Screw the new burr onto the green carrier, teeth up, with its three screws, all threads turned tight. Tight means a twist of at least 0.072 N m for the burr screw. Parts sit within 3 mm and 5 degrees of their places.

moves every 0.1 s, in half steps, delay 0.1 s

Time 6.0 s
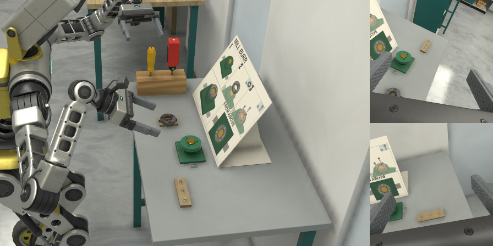C539 R496743555589545509512497401110e424771508 L483747671534539414409491460110e427782743

hold
R500494500 L500496500
R500482500e500482500 L500484500e500482500
R500466500e500468500 L500466500e500466500
R500454500e500454500 L500452500e502454499
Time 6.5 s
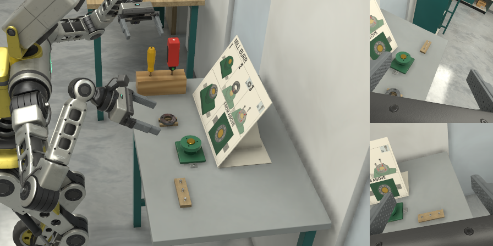C539 R496740555589545509512497401110e424770508 L483745671534539414409491460110e428781743

R500446500e499444498 L500446500e504448499
R500448500e499446498 L500448500e503450500
R500454500e500454500 L500454500e500456500
R500458500e500458500 L500458500e500456500
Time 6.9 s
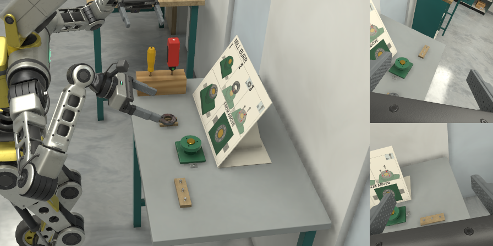C539 R496729555589545509512497401110e423758507 L483734671534539414409491460110e428770743

R500458500e500458500 L500458500e500458500
R500462500e500462500 L500462500e498460501
R500472500e502476503 L500472500e494468502
hold
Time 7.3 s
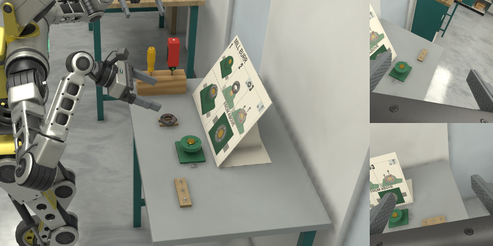C539 R496721555589545509512497401110e423749507 L483725671534539414409491460110e428761743

L500498500
hold
hold
hold
B500500498
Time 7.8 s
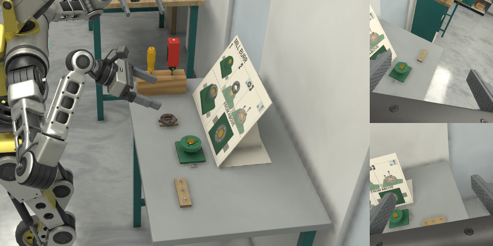C539 R496720555589545509512497401110e424749508 L483724671534539414409491460110e427760743

B502500489
B505500473
R500500497 B508500455
L502500496 B511499442
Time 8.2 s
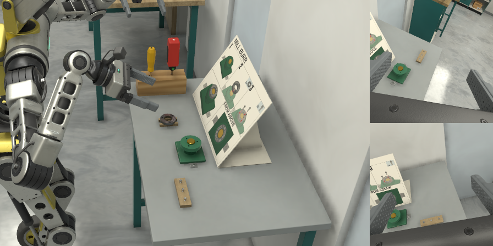C539 R494720551589545506508497400110e420749507 L485724667531538413407491463110e432760742

B512499435
R499500498 B512499435
B510500442
B508500455
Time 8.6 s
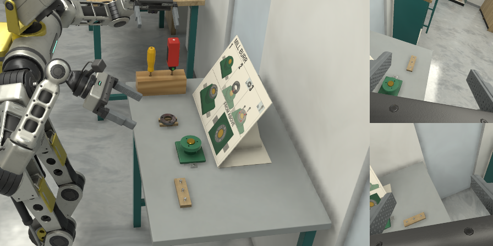C539 R483720532589545490490497401110e402749502 L495724648514539409402491481110e457759731

R501500502 B505500472
L500500503
R502500503
hold
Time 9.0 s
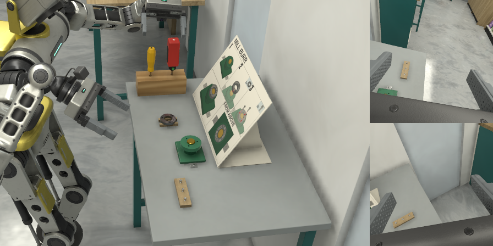C539 R476720524587545482481497402110e392749501 L499724637506539408401491490110e468759724

hold
L500500500
hold
hold
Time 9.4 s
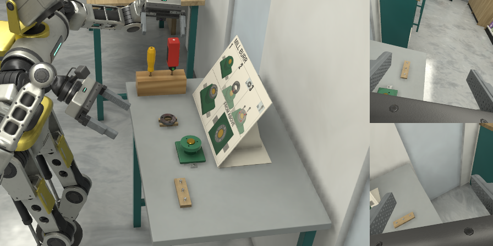C539 R476720524587545482481497402110e392748501 L498724638506539408401491490110e467760724

hold
R512516493501500502497 L500516503502494503500
R524538489500498503500 L502532506506486505497
R531564491499498506500 L504550512510476507500
R530584497500498507484 L504562515513472510494
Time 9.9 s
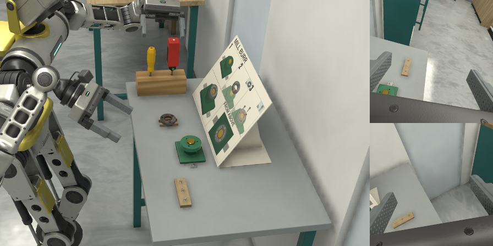C539 R478724523587546482482497402107e393751502 L499728639510541409402489485110e466760726

R529600505502496509500 L503572518514468512500
R527606512502496509492 L503576518514466512500
R524606522500496510500 L503576518514466512500
R523604530500496510492 L503574518514466512496
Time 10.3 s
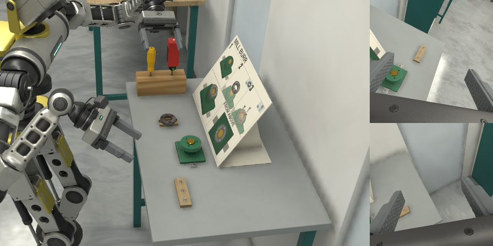C539 R485744524584552485484496401083e392764506 L499742642526551418409484461104e458762734

R524602537503496510500e490520510 L502576519514466512500
R524600542503496510492 L503576520514466512497
R527594548501496512500 L501574522515466513500
R529592554501496512491 L501574522515468513500
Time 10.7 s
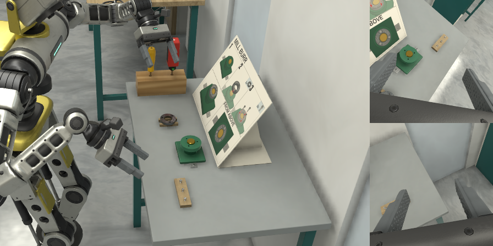C539 R490766531580558488487496401067e390769508 L500758646541561432423482438097e452763739

R531588560502494516500 L501576522514466512500
R530586565503492518492 L500576520514466512496
R532582568503492520500 L500574520515466513500
R536578573503492520492 L499574521515466513497
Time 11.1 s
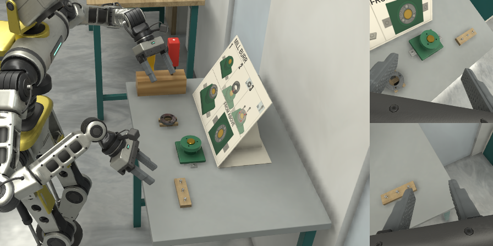C539 R497785543574567491492496400050e400775512 L500774651549572450443483420093e450767739

R539572576503492520500 L499576521516466511500
R538568579503492520492 L497576522516466511500
R541562582503492520500 L497574522515466513500
R542558581502492519493 L497572522515468513496
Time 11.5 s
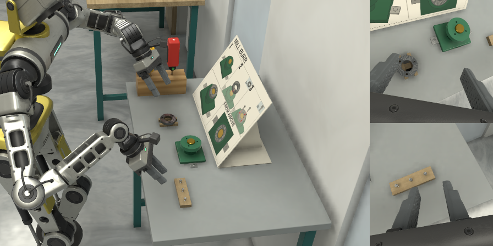C539 R505801559563577497498498400034e415785523 L500790655552580472466489406090e450773734

R541554577502492519500 L497568520514468512500
R536550570503492518497 L496564518513470510500
R528538556503494513500 L497550515509478508500
R519524538502496509500 L497534510506484505500
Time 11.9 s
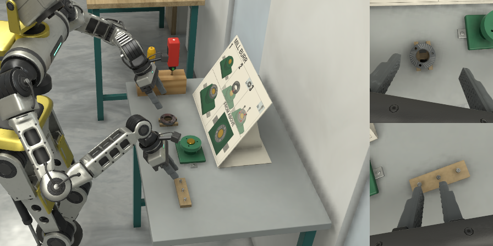C539 R513813576552585501504499400024e429789536 L500805660549587492490497401086e450779729

R510512520 L498518504
L500506500501498502500
hold
L500498500
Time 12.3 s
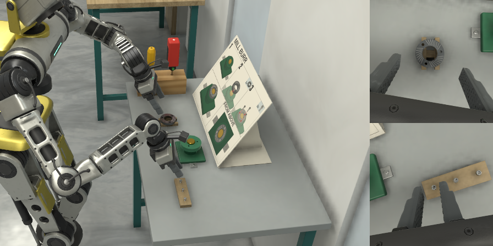C539 R516816581548587503506500400024e433790541 L499810661547588498497500400086e450781727

L503502500500500500495
L514518502
L528536501500500500494
L536554500
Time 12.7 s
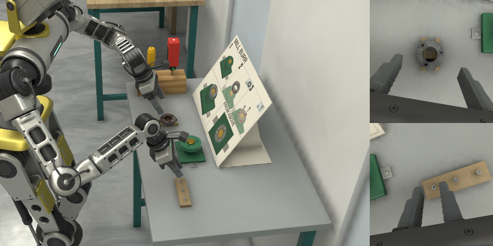C539 R516816581549587503506500400024e433790541 L500811661547588498497500400081e450781727

L534560499500500500497
L522554499
L510540500
L503522500
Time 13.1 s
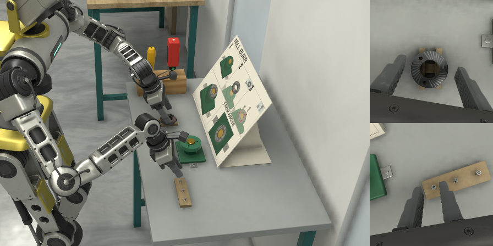C539 R516816581549587503505500400024e433790541 L507823661546589499497500400072e449783725

hold
hold
L500498500500500500472
hold
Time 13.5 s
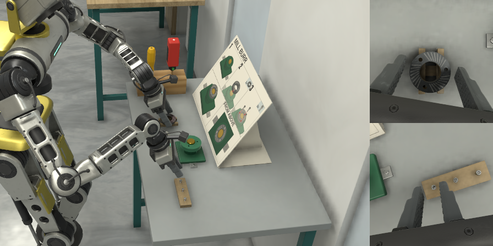C539 R516816581549587503506500400024e433790541 L507826661547588498497500400072e448784725

L500500500
hold
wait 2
L500482497500508500500
L502462493500516500500
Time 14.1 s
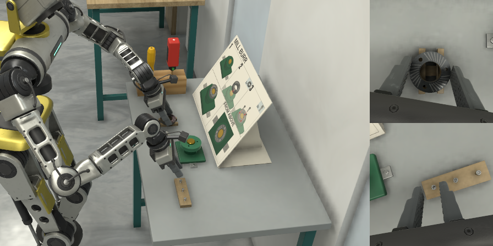C539 R516816581549587503505500400024e433790541 L507826661547588499497500400057e448784725

L505444481500526500500
L509438465500534500500
L516442445500538500500
L522454430500538500500
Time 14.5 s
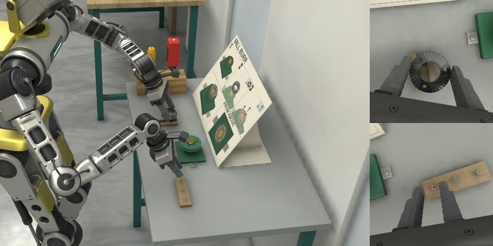C539 R516816581549587503506500400024e433790541 L508815657546588490479500402057e452780726

L523464422500538500500
L522468420500540500500
L521470423499538498500
L519472430499534498500
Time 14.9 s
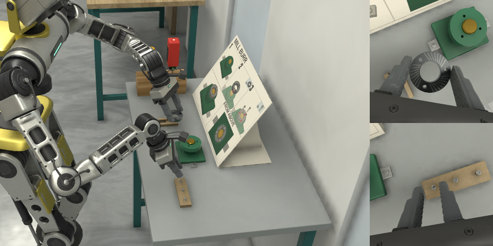C539 R516816581549587503505500400024e433790541 L513807641541589478452500412057e462777716

L516478445500526500500
L511484461500518500500
L505492481500510500500
hold
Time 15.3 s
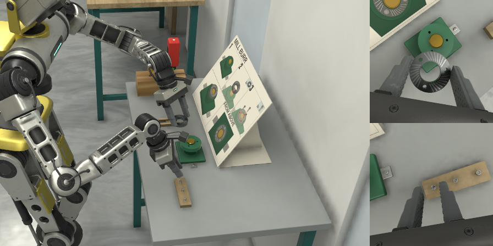C539 R516816581549587503505500400024e433790541 L517803629536589471436500423057e468775708

hold
R504514499500500500497 L510508490
R510528500 L524518479
R513536500 L537528466
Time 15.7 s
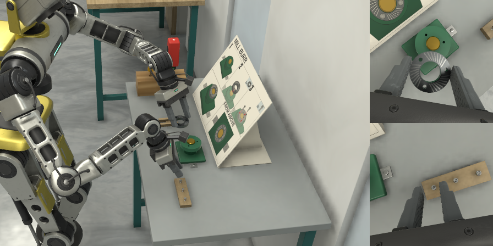C539 R516817581549587503505500400021e433790541 L517803628535589470435500424057e469775707

R512538499 L543534464
R507532500e494510512 L535538470
R503524500 L523538480
L511530491
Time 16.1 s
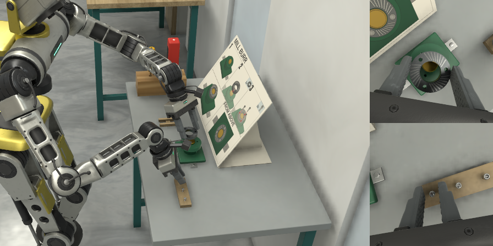C539 R519825581548588503506500400021e432791543 L525810621535589470435500424057e471775698

R500504500500500500479 L503520498
L500514500
L500514500
L500508500
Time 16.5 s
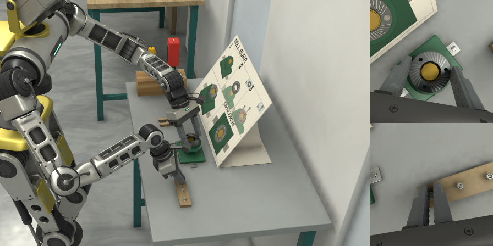C539 R519826581548587503506500400008e431792543 L527815620535589470435500424057e470777697

hold
hold
L500500500500498500515
hold
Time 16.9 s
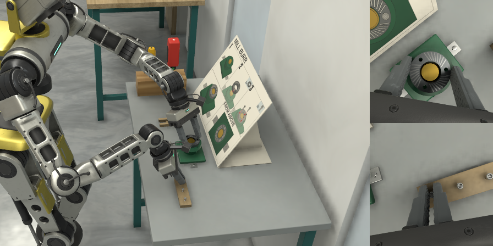C539 R519826581548587503506500400008e431792543 L527816619535589470435500424057e470777697

hold
hold
hold
hold
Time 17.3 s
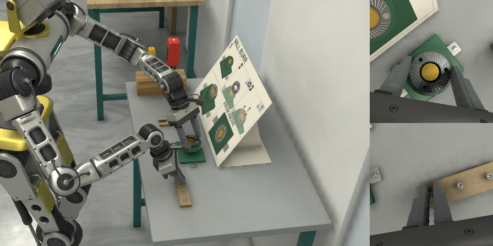C539 R519826581548587503506500400008e431792543 L527816619536589470435500424070e470777697

R500496500 L500498500
R500480500500498500500 L500480503501496504500
R501462504500494500500 L499458508502490506500
R503442518500488500500 L495440529502484509500
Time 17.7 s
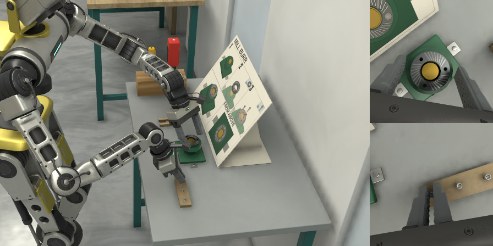C539 R519823581548587503507500400008e432792543 L527813620535589471437499422072e470777697

R507434535500486500500 L489434554503480510500
R512440564500484500500 L487436578503478513500
R515456585500482500500 L484440591504476515500
R518468595500482500500e554474541 L483442596504476515500
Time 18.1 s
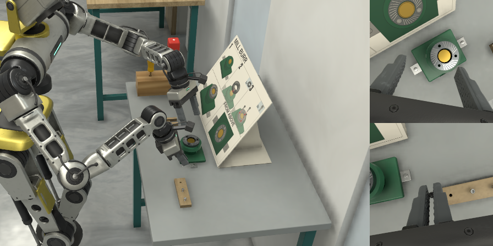C539 R521811591548587509517500402008e438788545 L524800632531592478449496414072e472772702

R519472597500484500500e553470543 L480444596505476514497
R518478589500486500500 L480444596505476514500
R514488580500488500500 L482442595504476515500e492454562
R510508553e518488527 L480444596504476515500e491432570
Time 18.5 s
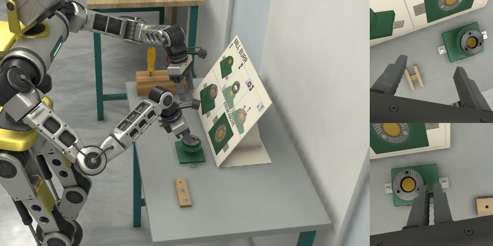C539 R524806611546588514528500404008e449782555 L520788652526596485466495406069e471766714

R505522526502498499500e505498509 L482444597504474515500e484422575
R500520507 L480448599504474515500e476420571
L480450599504476515500e467426568
L480456601504476515500e464434558
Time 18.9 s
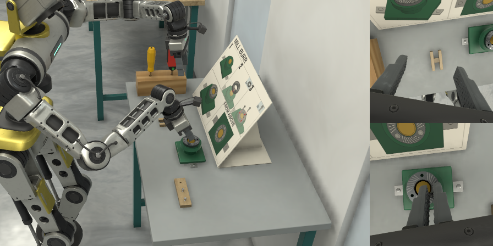C539 R525809616546587515530500405008e451781559 L516776673518598492484495401069e467751729

L481460603504476515497e461450550
L479466604504476515500e457466546
L479474604504476515500e456472541
L480484601504478512500
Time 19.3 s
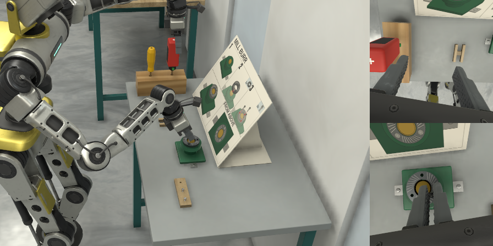C539 R525809616546587515530500405008e451782559 L512768695509600497502496400066e458740741

L482494592504480512500
L485502572503484510500
L491506550502488506500
L495506526502494503500
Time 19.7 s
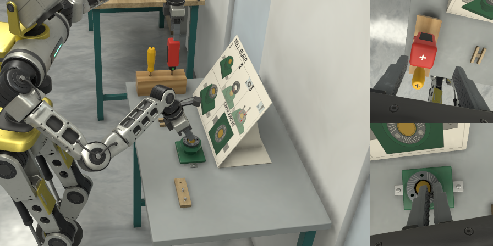C539 R525809616546587515530500405008e451782559 L508767713501600499516499401066e450738747

hold
hold
hold
hold
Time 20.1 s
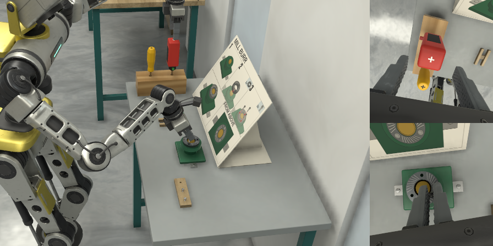C539 R525809616546587515530500405008e451782559 L508768715500600500518500402066e449738748

R500504500
R502510499
R500514497
R499512498
R500510500
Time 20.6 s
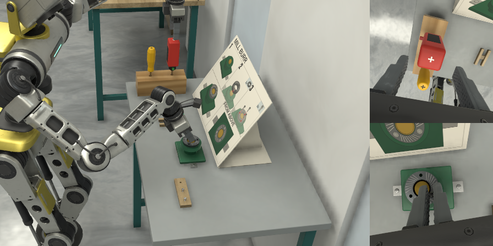C539 R526811616546587515530500405008e451783559 L508768715500600500518500402066e449738748

R500510500
R500510500
R500510500
R500510500
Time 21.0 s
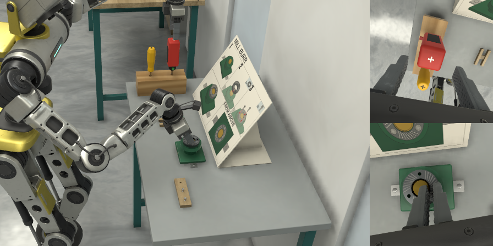C539 R525813616546587515530500405008e450784559 L508768715500600500518500402066e449738748

hold
hold
hold
R500500500500500500516
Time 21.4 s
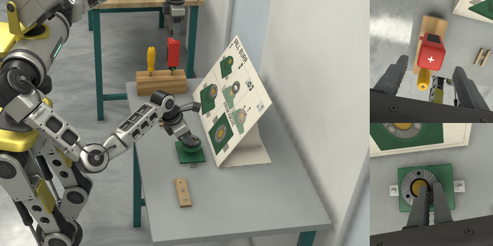C539 R525814616546587515530500405008e450784559 L508768715500600500518500402066e449738748

hold
hold
hold
R502494499
R500476497500504500500e512482493
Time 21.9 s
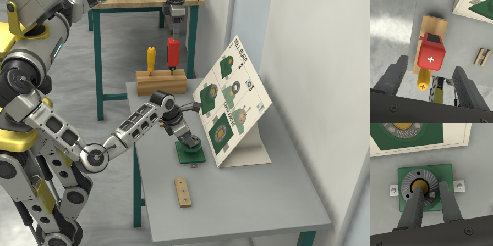C539 R525814616546587515530500405024e450784559 L508768715500600500518500402066e449738748

R498464484500510500500e514474479
R492474453500514500500
R487492427500516500500
R482510408500518500500
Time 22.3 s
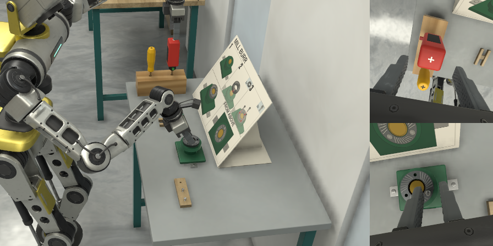C539 R525809611547587512524500403024e451781554 L508768715500600500518500402066e449738748

R483518402500518500500
R483522399498520501500
R484522401498520501500
R484520407500518500500
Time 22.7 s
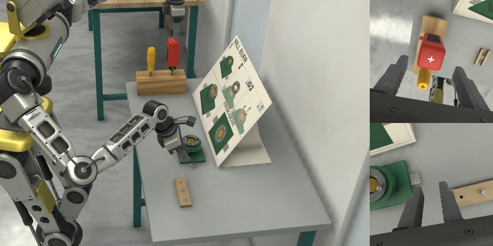C539 R521812591549587505511500401024e443783541 L508768715500600500518500402066e449738748

R485518418500516500500
R488514439500512500500
R492510460500508500500
R497504480
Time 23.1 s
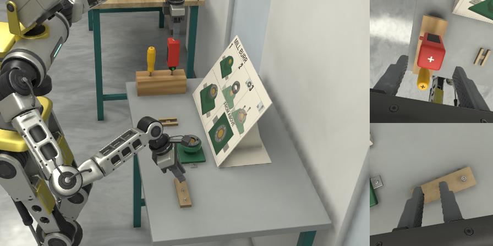C539 R518815574549587500499500400024e435783532 L508768715500600500518500402066e449738748

hold
hold
hold
hold
R506514501500500500497
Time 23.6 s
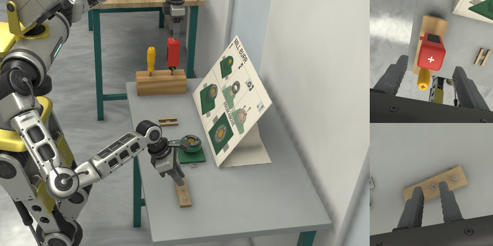C539 R518816571549587499498500400024e433782530 L508768715500600500518500402066e449738748

R513528500
R514538499
R512538499
R506532501
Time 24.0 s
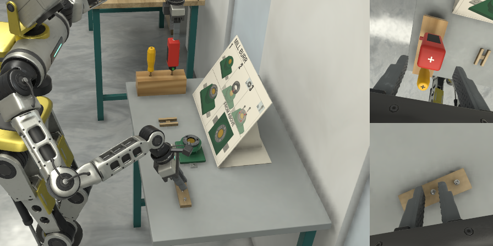C539 R520822571549587499498500400021e434784532 L508768715500600500518500402066e449738748

R503522500
R502512499
hold
hold
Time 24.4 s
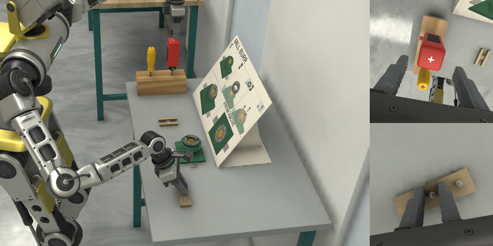C539 R521826571549587499498500400021e433785533 L508768715500600500518500402066e449738748

R500500500500500500479
hold
hold
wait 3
R498478501500496500500
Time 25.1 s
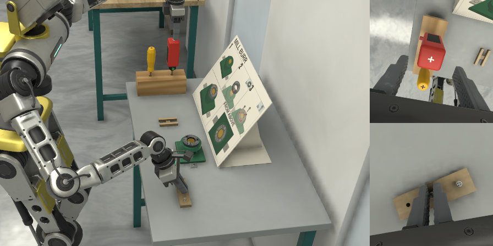C539 R521826571549587499498500400008e433785533 L508768715500600500518500402066e449738748

R500454507500492500500
R502436526500486500500
R505434552501482502500
R507448581500480500500
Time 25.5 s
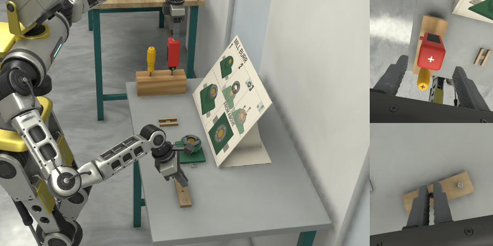C539 R521818573549587502503500400008e435783532 L508768715500600500518500402066e449738748

R505468602500480500500
R505478612500478500500
R507480611500478500500
R507480611500478500500
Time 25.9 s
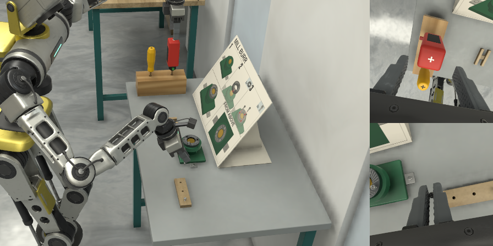C539 R522810593548587509519500402008e444781541 L508768715500600500518500402066e449738748

R506482609500480500500e539494571
R505486605500482500500e532494571
R505494592502484499500
R505510562
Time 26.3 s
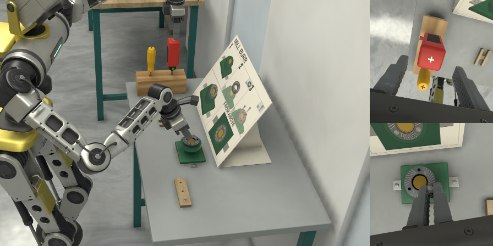C539 R523806616546588516533500406008e453779556 L508768715500600500518500402066e449738748

R502526532
R500522513500500500500
hold
hold
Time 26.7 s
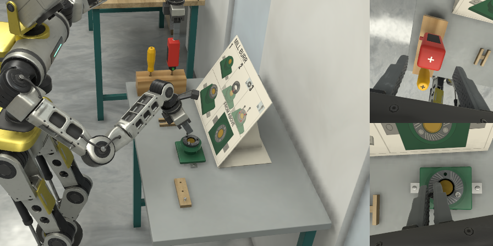C539 R524809625545587518537500407008e454780562 L508768715500600500518500402066e449738748

hold
R500502497
R500508497
R500512500
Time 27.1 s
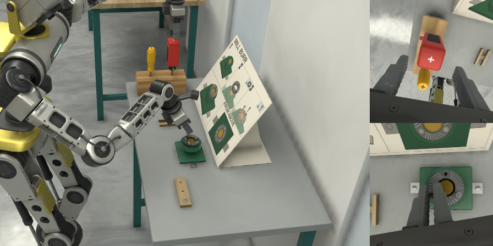C539 R524810625545587518537500407008e454780562 L508768715500600500518500402066e449738748

R500512500
R500510500
R500510500
R500510500
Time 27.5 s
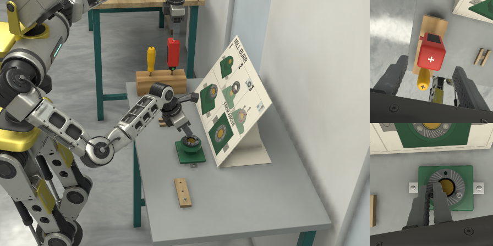C539 R524812625545587518537500407008e453780562 L508768715500600500518500402066e449738748

R500510500
R500510500
hold
hold
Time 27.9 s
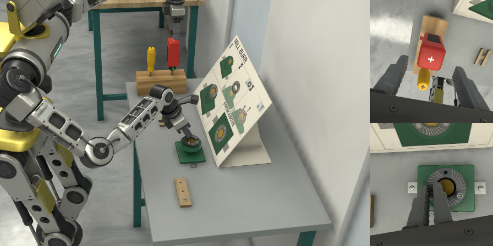C539 R524814625545587518537500407008e453781562 L508768715500600500518500402066e449738748

hold
R500500500500500500516
hold
hold
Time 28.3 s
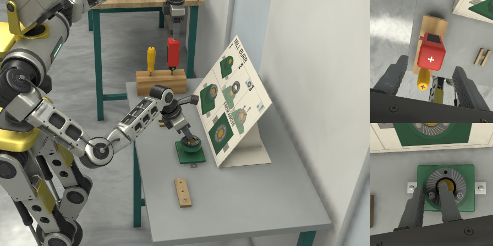C539 R524814625545587518537500407024e453781562 L508768715500600500518500402066e449738748

hold
R500492500500502500500
R499472496500506500500
R499460478500510500500
R496474440500516500500
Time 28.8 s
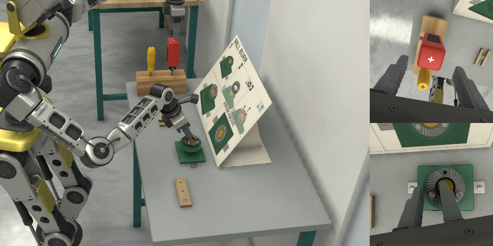C539 R524812625546587517535500406024e453781562 L508768715500600500518500402066e449738748

R495494408500520500500
R494510391500522500500
R492516388500522500500
R491518386500524500500e457512437
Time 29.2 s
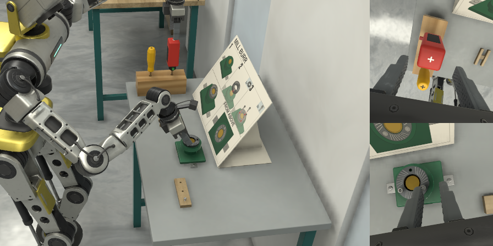C539 R523809608548587511522500402024e450781551 L508768715500600500518500402066e449738748

R492518385498524501500e458510442
R492518385498522501500
R493516389500522500500
R492514395500522500500
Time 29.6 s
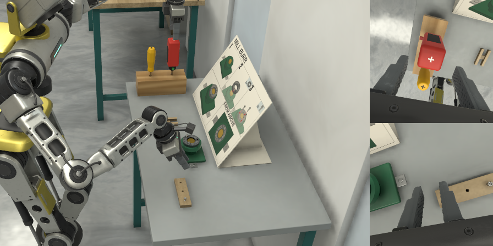C539 R521813584549587502505500400024e440783538 L508768715500600500518500402066e449738748

R492514408500518500500
R495510428500514500500
R497508454500510500500
R500502480
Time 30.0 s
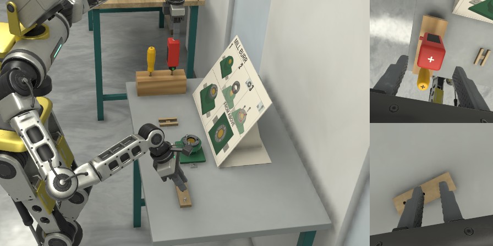C539 R519816564549587496492500400024e433782529 L508768715500600500518500402066e449738748

R499502496
hold
hold
R506512498500500500497e499492506 Le497488502
R512526499
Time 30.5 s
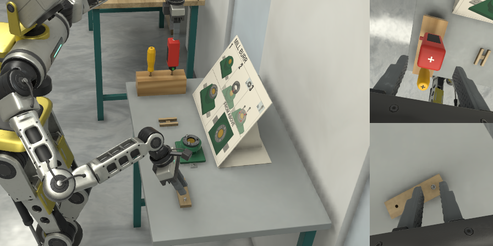C539 R519816561549587495490500401024e432781528 L508768715500600500518500402066e449738748

R513538500
R510540500
R509530498
R503522498
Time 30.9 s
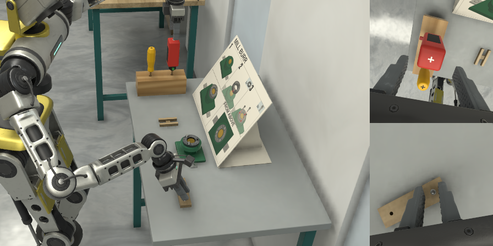C539 R522823561549587495490500401021e432782530 L508768715500600500518500402066e449737748

R500512500
hold
hold
R500500500500500500479
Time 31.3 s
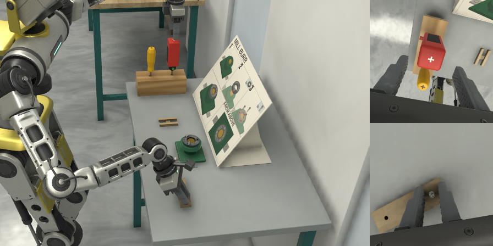C539 R522826561549587495490500401021e431782530 L508768715500600500518500402066e449736748

hold
hold
hold
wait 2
R501480502500496500500 L500518500
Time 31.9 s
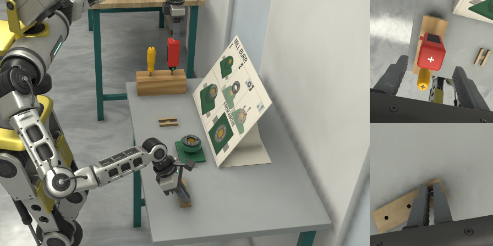C539 R522826561549587495490500401008e431782530 L508768715500600500518500402066e449736748

R501458504500492500500 L500538500500500500497
R504440522500488500500 L498562501
R509436544500484500500 L498574501500502500495
R513450573498482501500 L500576500
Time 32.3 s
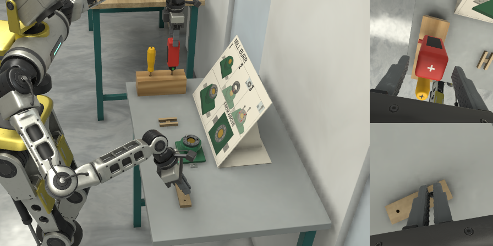C539 R523817564549587498496500400008e433780529 L508777715500600500517500402058e447738749

R516468593498480501500 L501566502
R516480603500480500500 L501550502
R518482605503480500500 L500536500
R518484605502480499500 L500518500
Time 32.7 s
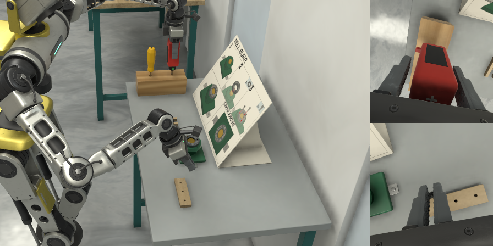C539 R526810584548587505511500401008e442779537 L508790715500600500517500401058e445741750

R519484604500480500500 L500506500500500500471
R518484605500480500500
R516484603500482500500
R516490596500484500500
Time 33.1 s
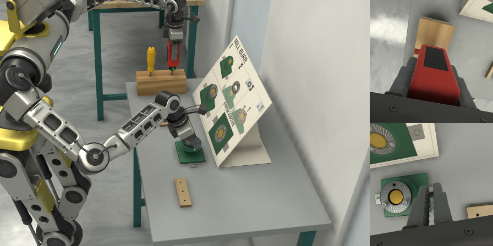C539 R530807606547587512525500403008e452776550 L508791715500600500517500401042e445742750

R515496585502486499500
R510514555
R505526526
R502522509
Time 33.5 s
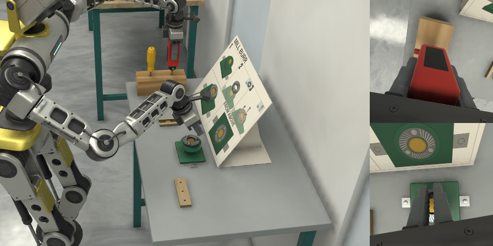C539 R533808621546587516533500405008e457774562 L508791715500600500517500401042e445742750

R500508503
hold
hold
hold
R500504500
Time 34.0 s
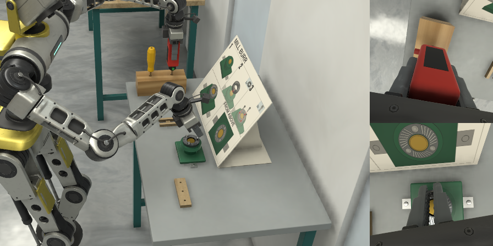C539 R533809622546587516533500405008e457775563 L508791715500600500517500401042e445742750

R500508500
R500512500
R500512500
R500512500
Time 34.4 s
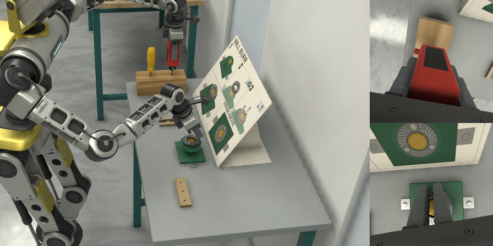C539 R533811622546587516532500405008e456775563 L508791715500600500517500401042e445742750

R500510500
R500510500
R500510500
hold
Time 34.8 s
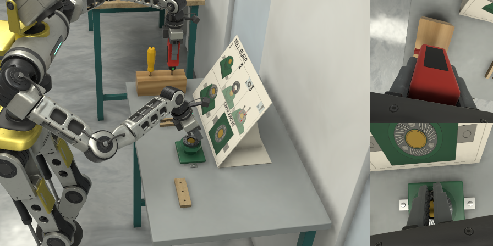C539 R533813622546587516533500405008e456776563 L508791715500600500517500401042e445742750

R500504500
hold
hold
R502500499498500501516 L498480501
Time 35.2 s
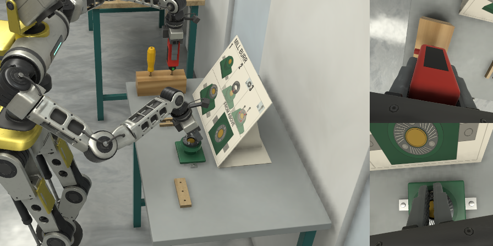C539 R533814622546587516532500405008e456777564 L508791715500600500517500401042e445742750

R500496500500500500500 L498456501
R499476498499504498500 L500438500
R499456488499510498507e503494498 L502430499
R495452458502514499500 L501416494
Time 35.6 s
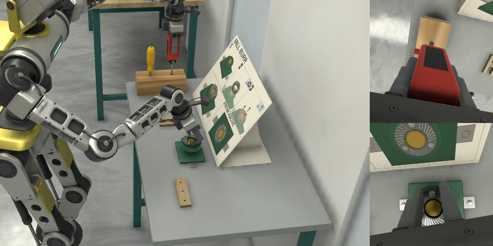C539 R533811621547587515531500405031e456776563 L508782715500600500517500401042e446741750

R491462423502518499511 L502412486
R489474397500520497500 L506432452
R487484389500522497512 L512462417e552484465
R487490384499522498500 L518486398e555478460
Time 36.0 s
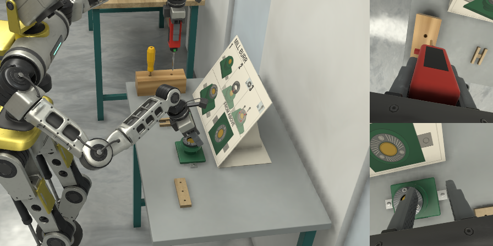C539 R531804605550586509518500402053e454776554 L509767708500600500517500401042e451737747

R487490384499522498511e481498459 L517496394e554474456
R487492384499522498500e461504436 L516500392e552476450
R485490385500520497510e460498432 L517500394e553476444
R486490390500520497500 L517500394e552482437
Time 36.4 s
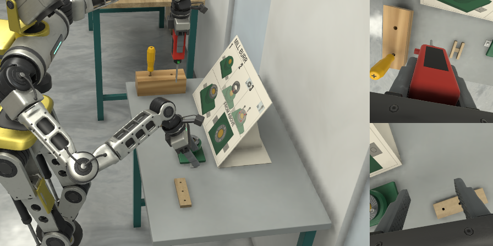C539 R528802580552586500501499400075e446776540 L513767686500600500517500401042e463733737

R489490400502518499505 L516498392
R492494420500514500500 L517500394
R493494445499510498500 L517500394
R495498474499506498500 L517500394
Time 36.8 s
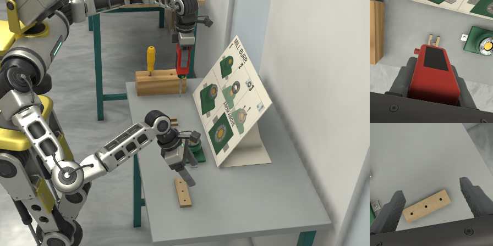C539 R526800561552585495490500401080e438775529 L516767663500600500517500401042e474730722

L517498394
L517500394
R500500500 L515502395
L513508402
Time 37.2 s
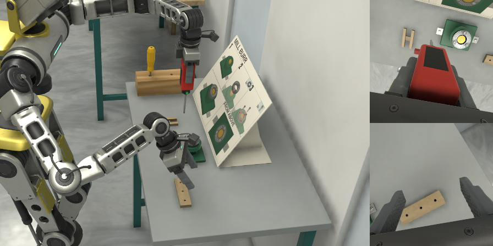C539 R525799559553585493488500401080e437775527 L520767640499600500517500401042e482729702

L513514415
L510526447
L505532476
L502522496
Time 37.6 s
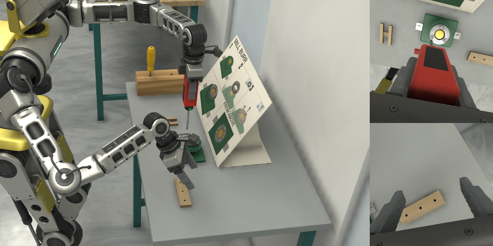C539 R525799558553585493488500401080e437775527 L522772625500600500517500401042e484729685

L500506500
hold
hold
L498504501
L498510501
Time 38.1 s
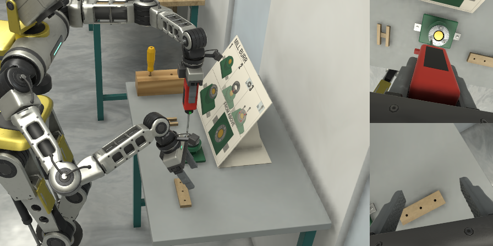C539 R525799559553585493488500401080e437775527 L522774625500600500517500401042e484730685

L498516501
L500518500
L500520500500506500500
L500524500500508500500
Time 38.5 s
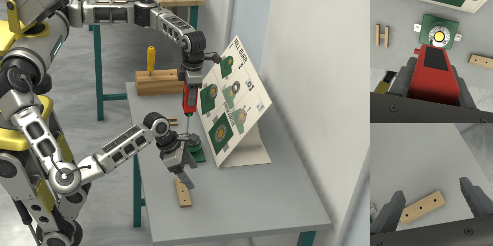C539 R525799559553585493488500401080e437775527 L522777625500600500517500401042e484732686

L500528500500496500500
L501528502498484501500
L501528502500492503500
L502528499501504502500
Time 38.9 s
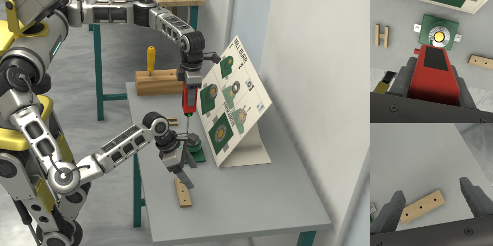C539 R525799559553585493488500401080e437775527 L522777625501600500519500402042e484732686

L502528499501506502500
hold
hold
hold
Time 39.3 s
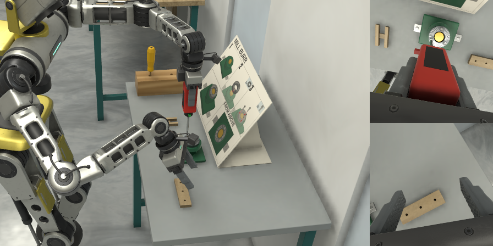C539 R525799559553585493488500401080e437775527 L522777625501600500517500402042e484732685

hold
hold
L500528500
hold
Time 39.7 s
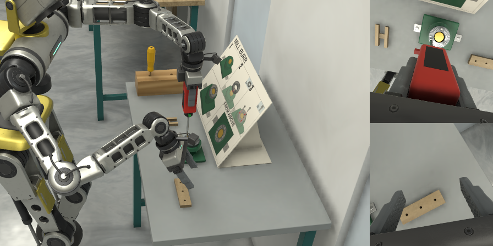C539 R525799559553585493488500401080e437775527 L522777625501600500517500402042e484732685

hold
hold
hold
hold
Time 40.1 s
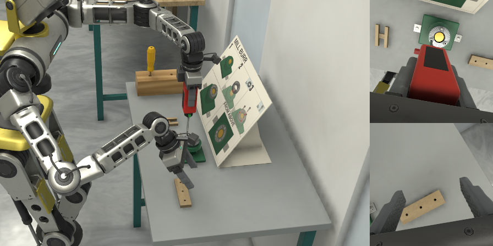C539 R525799559553585493488500401080e437775527 L522777625501600500517500402042e484732685

hold
L501526502
hold
L501526502
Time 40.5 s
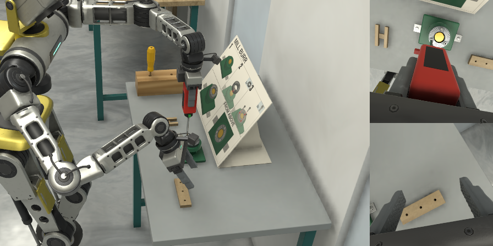C539 R525799559553585493488500401080e437775527 L522778625501600500517500402042e484732686

hold
L500526500
hold
L500526500
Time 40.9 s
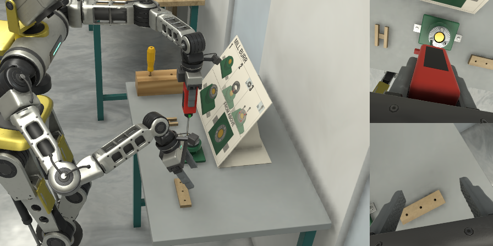C539 R525799559553585493488500401080e437775527 L522778625501600500518500402042e484733686

hold
hold
hold
hold
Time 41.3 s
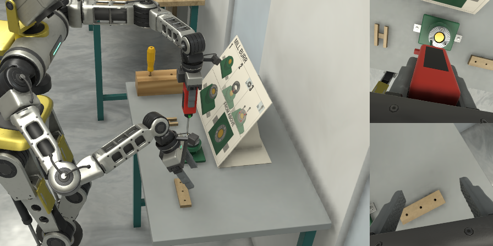C539 R525799559553585493488500401080e437775527 L522778625501600500518500402042e484733686

hold
hold
hold
hold
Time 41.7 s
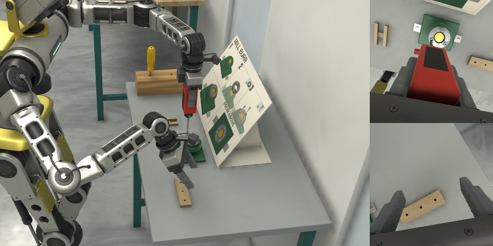C539 R525799559553585493488500401080e437775527 L522778625501600500520500402042e484733686

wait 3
L500512500500502500500
L500500500500498500500
L500482497
L503466490
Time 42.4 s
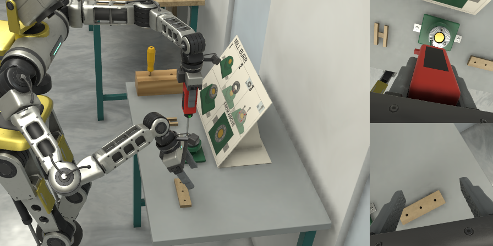C539 R525799559553585493488500401080e437775527 L522778625501600500520500402042e484733686

L504468472500504500500
L505488458500506500500
L508506458
L507512470500502500500
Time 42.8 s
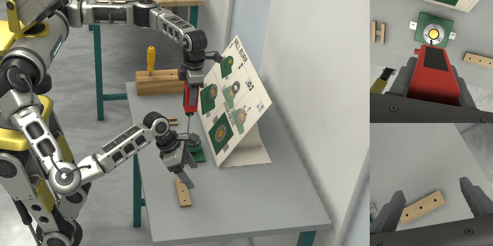C539 R525799559553585493488500401080e437775527 L523774620500600500518500402042e484730680

R500500500 L502518483500502500500
L501520494
L500522500500506500500
L500524500500508500500
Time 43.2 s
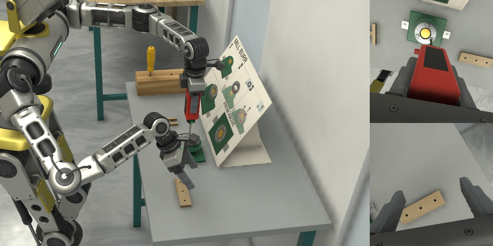C539 R525799559553585493488500401080e437775527 L524777615500600500517500401042e483731675

L500526500500496500500
L500526500500484500500
L503526500501492502500
L503526500501504502500
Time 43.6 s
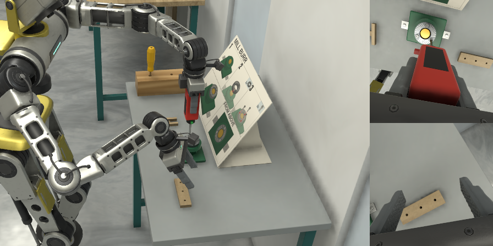C539 R525799559553585493488500401080e437774527 L523777615501600500519500402042e483731675

L501526502500506500500
L501526502
hold
hold
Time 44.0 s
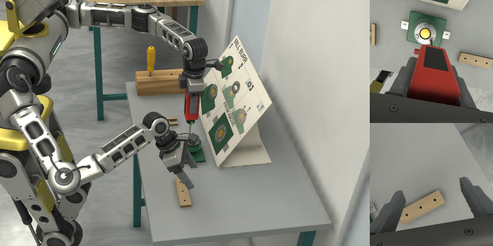C539 R525799559553585493488500401080e437775527 L523777615501600500517500401042e483731675

hold
hold
L503526500
hold
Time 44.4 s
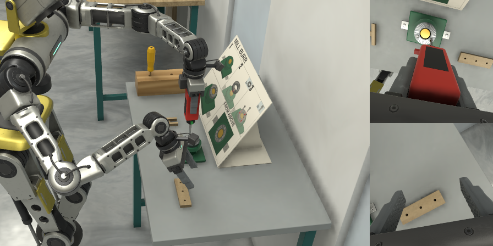C539 R525799559553585493488500401080e437775527 L523777615501600500517500401042e483731675

hold
hold
hold
hold
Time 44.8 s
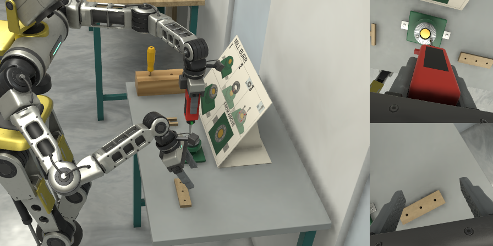C539 R525799559553585493488500401080e437775527 L523778615501600500517500401042e483732675

hold
L501524502
hold
L503524500
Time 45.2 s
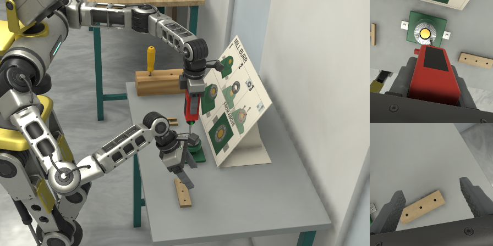C539 R525799559553585493488500401080e437775527 L523778615501600500517500401042e483732675

L503524500
hold
hold
L501524502
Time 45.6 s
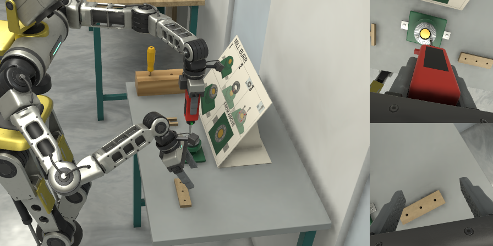C539 R525799559553585493488500401080e437775527 L523778615501600500517500401042e483732675

hold
hold
L503522500
hold
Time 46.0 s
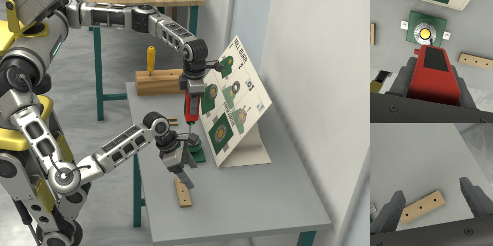C539 R525799559553585493488500401080e437775527 L523778615501600500518500402042e483732675

hold
hold
hold
hold
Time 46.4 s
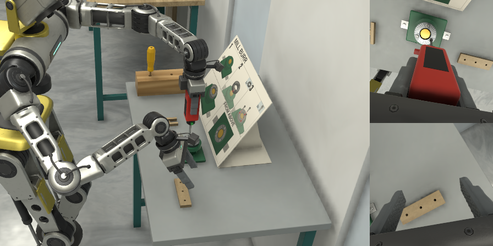C539 R525799559553585493488500401080e437775527 L523778615501600500519500402042e483732675

hold
L500512500500502500500
L501500502500498500500
L504482502
L508466507
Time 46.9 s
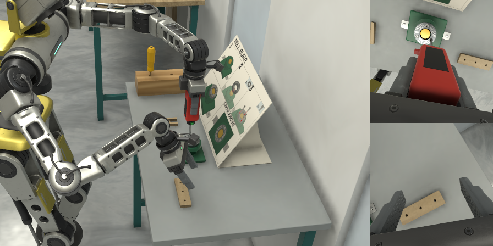C539 R525799558553585493488500401080e437775527 L524778615500600500520500402042e483732675

L519466518502502499500
L531488527500504500500
L534506527500504500500
L526514520500504500500
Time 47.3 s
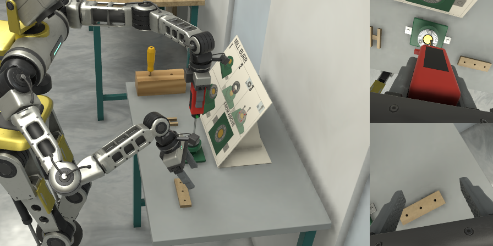C539 R525799559553585493488500401080e437774527 L528774620500600500518500402042e483729675

L513518510
L504520505
L500520500500506500500
L500522500500508500500
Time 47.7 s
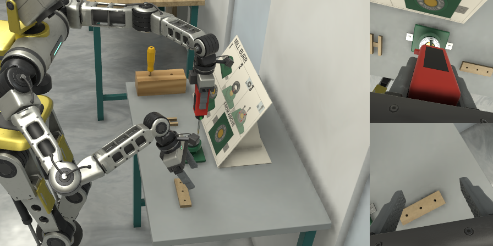C539 R525799559553585493488500401080e437774527 L531777622500600500516500401042e483731675

L500524500500496500500
L500524500500484500500
L501524502500492500500
L503524500501504502500
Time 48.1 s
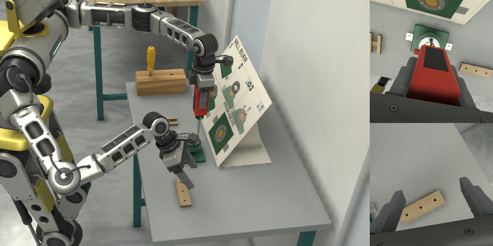C539 R525799559553585493488500401080e437774527 L531777622501600500520500402042e483731675

L503524500501506502500
hold
hold
L501524502
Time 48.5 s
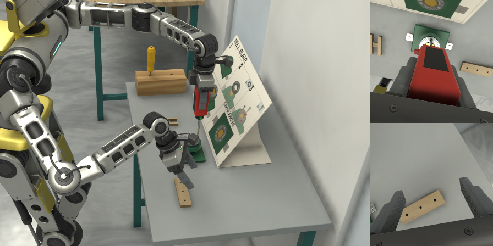C539 R525799559553585493488500401080e437775527 L531777621501600500517500401042e483731675

hold
hold
L501524502
hold
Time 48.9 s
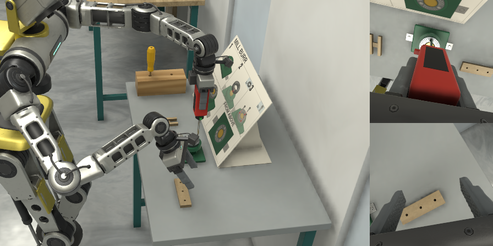C539 R525799559553585493488500401080e437775527 L531778622501600500517500401042e483731675

hold
hold
L501524502
hold
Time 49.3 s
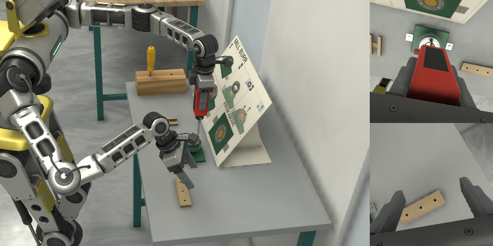C539 R525799559553585493488500401080e437775527 L531778622501600500517500401042e483731675

hold
hold
hold
L501524502
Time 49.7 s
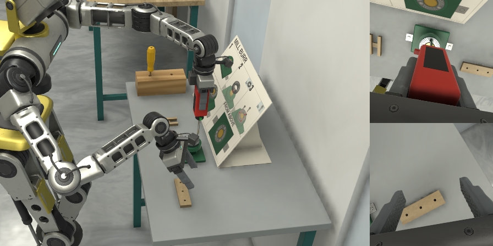C539 R525799559553585493488500401080e437775527 L531778622501600500517500401042e483731675

hold
hold
hold
hold
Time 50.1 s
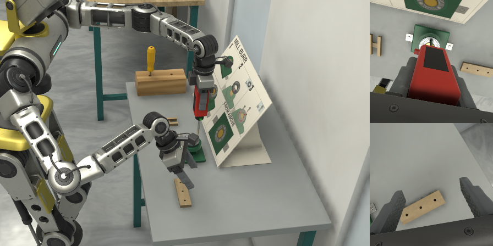C539 R525799559553585493488500401080e437775527 L531778622501600500517500401042e483731675

hold
hold
hold
L500520500
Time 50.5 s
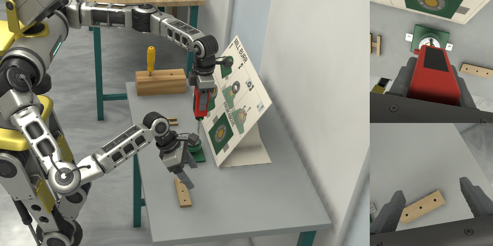C539 R525799559553585493488500401080e437775527 L531778622501600500519500402042e483732676

hold
hold
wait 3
L500510500500502500500
L500496500500498500500
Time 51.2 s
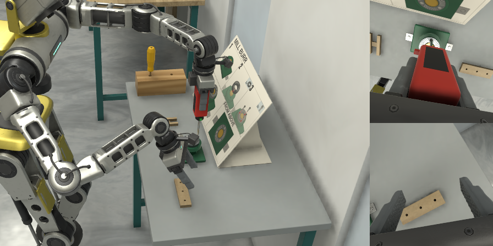C539 R525799559553585493488500401080e437775527 L531778622501600500519500402042e483732675

L500474500
L499452506500498500500
L492440529
L484450558500500500500
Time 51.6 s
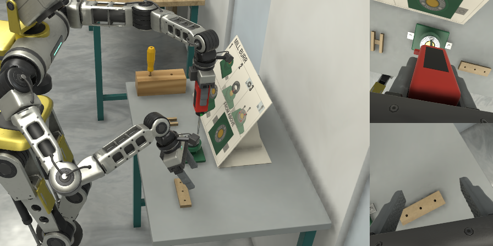C539 R525799558553585493488500401080e437775527 L531772622501600500520500402042e483729676

L479470587
L474490604
L470500612501502502500
L469502610
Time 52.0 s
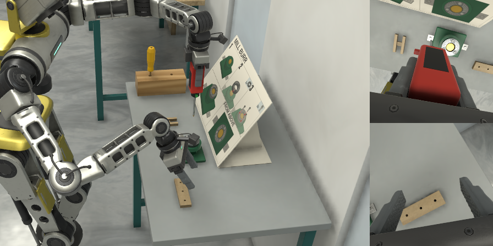C539 R525799559553585493488500401080e437775527 L526767641501600500520500402042e483727694

L469500610
L470502612
L470502612500502500500
L471502610
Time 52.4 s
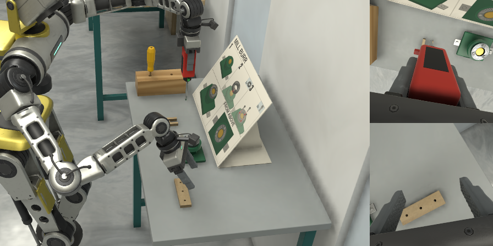C539 R525799559553585493488500401080e437775527 L520768665501600500519500402042e477729717

L470500609
L470500609
L470500609501502502500
L471500610
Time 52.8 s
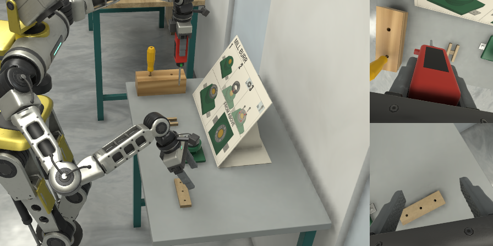C539 R525799559553585493488500401080e437775527 L513768688501600500518500402042e464731735

L474502604
L476504594500502500500
L481512567
L489518541
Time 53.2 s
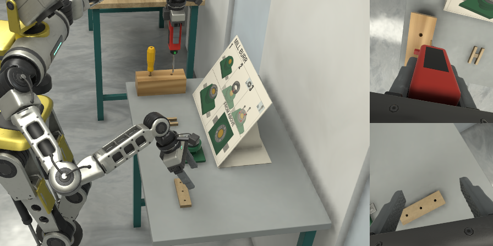C539 R525799559553585493488500401080e437775527 L508769709501600500517500401042e451733747

L495514519
hold
hold
hold
L502510506
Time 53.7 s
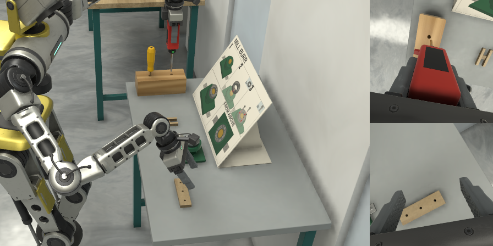C539 R525799559553585493488500401080e437775527 L507772713501600500516500401042e447734749

L503526513
L501538512
L501544504
L500546500
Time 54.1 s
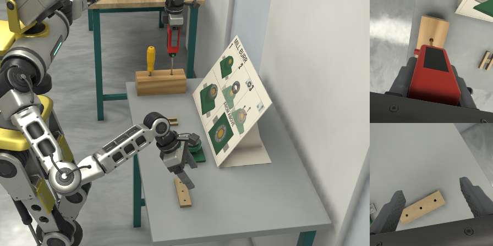C539 R525799559553585493488500401080e437775527 L507778715501600500517500401042e445735750

L500546500
L498544501
L498538501
L500528500
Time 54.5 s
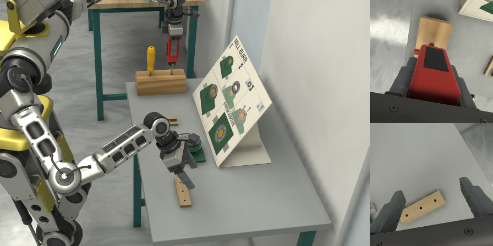C539 R525799559553585493488500401080e437775527 L507788715501600500516500401042e445737750

L500518500
L499508498
hold
hold
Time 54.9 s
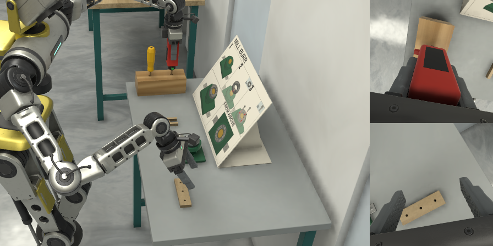C539 R525799559553585493488500401080e437775527 L508792715501600500516500401042e444738750

L500498500
L500500500498498501518
hold
hold
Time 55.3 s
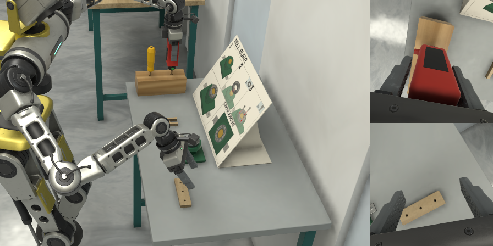C539 R525799559553585493488500401080e437775527 L508792715501600500517500402060e444738750

hold
L500498500
L500480500
L500456500
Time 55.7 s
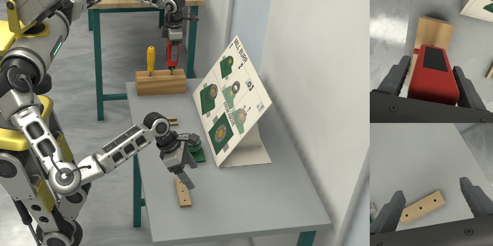C539 R525799559553585493488500401080e437775527 L507791715501600500517500402060e444738750

L500430500e504480499
L497412500500502500504e509476498
L486408495e505478496
L470414490501500502505e496478501
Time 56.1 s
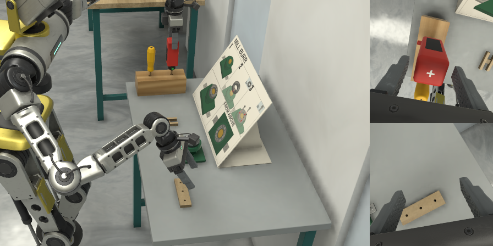C539 R525799559553585493488500401080e437774527 L507776715501600500517500401064e445735750

L447440483
L429470479
L434490480
L453496485
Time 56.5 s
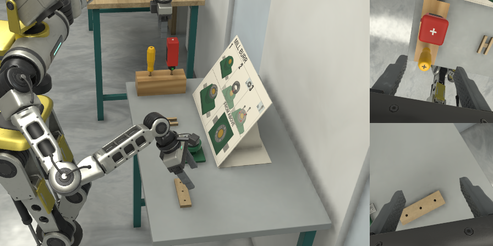C539 R525799559553585493488500401080e437775527 L495765711501600500517500401068e441732752

L475498491
L492500496498500501503
hold
L501502502500500500500
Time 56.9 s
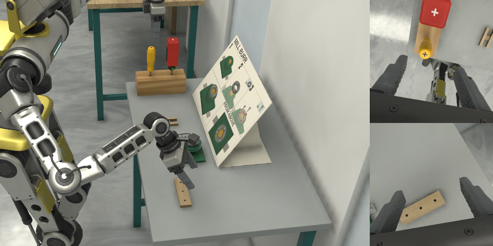C539 R525799559553585493488500401080e437774527 L491764709500600500517500401071e438732753

L500500500
hold
L500500500
hold
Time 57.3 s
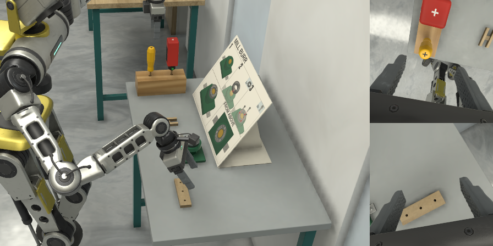C539 R525799559553585493488500401080e437774527 L491764710501600500517500401071e438732754

hold
hold
hold
hold
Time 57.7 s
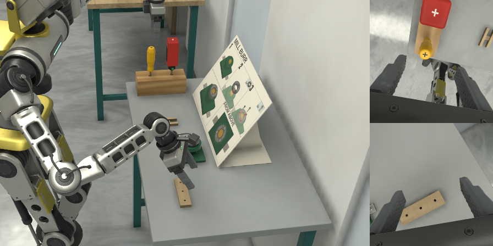C539 R525799559553585493488500401080e437774527 L491764710501600500517500401071e438732754

done
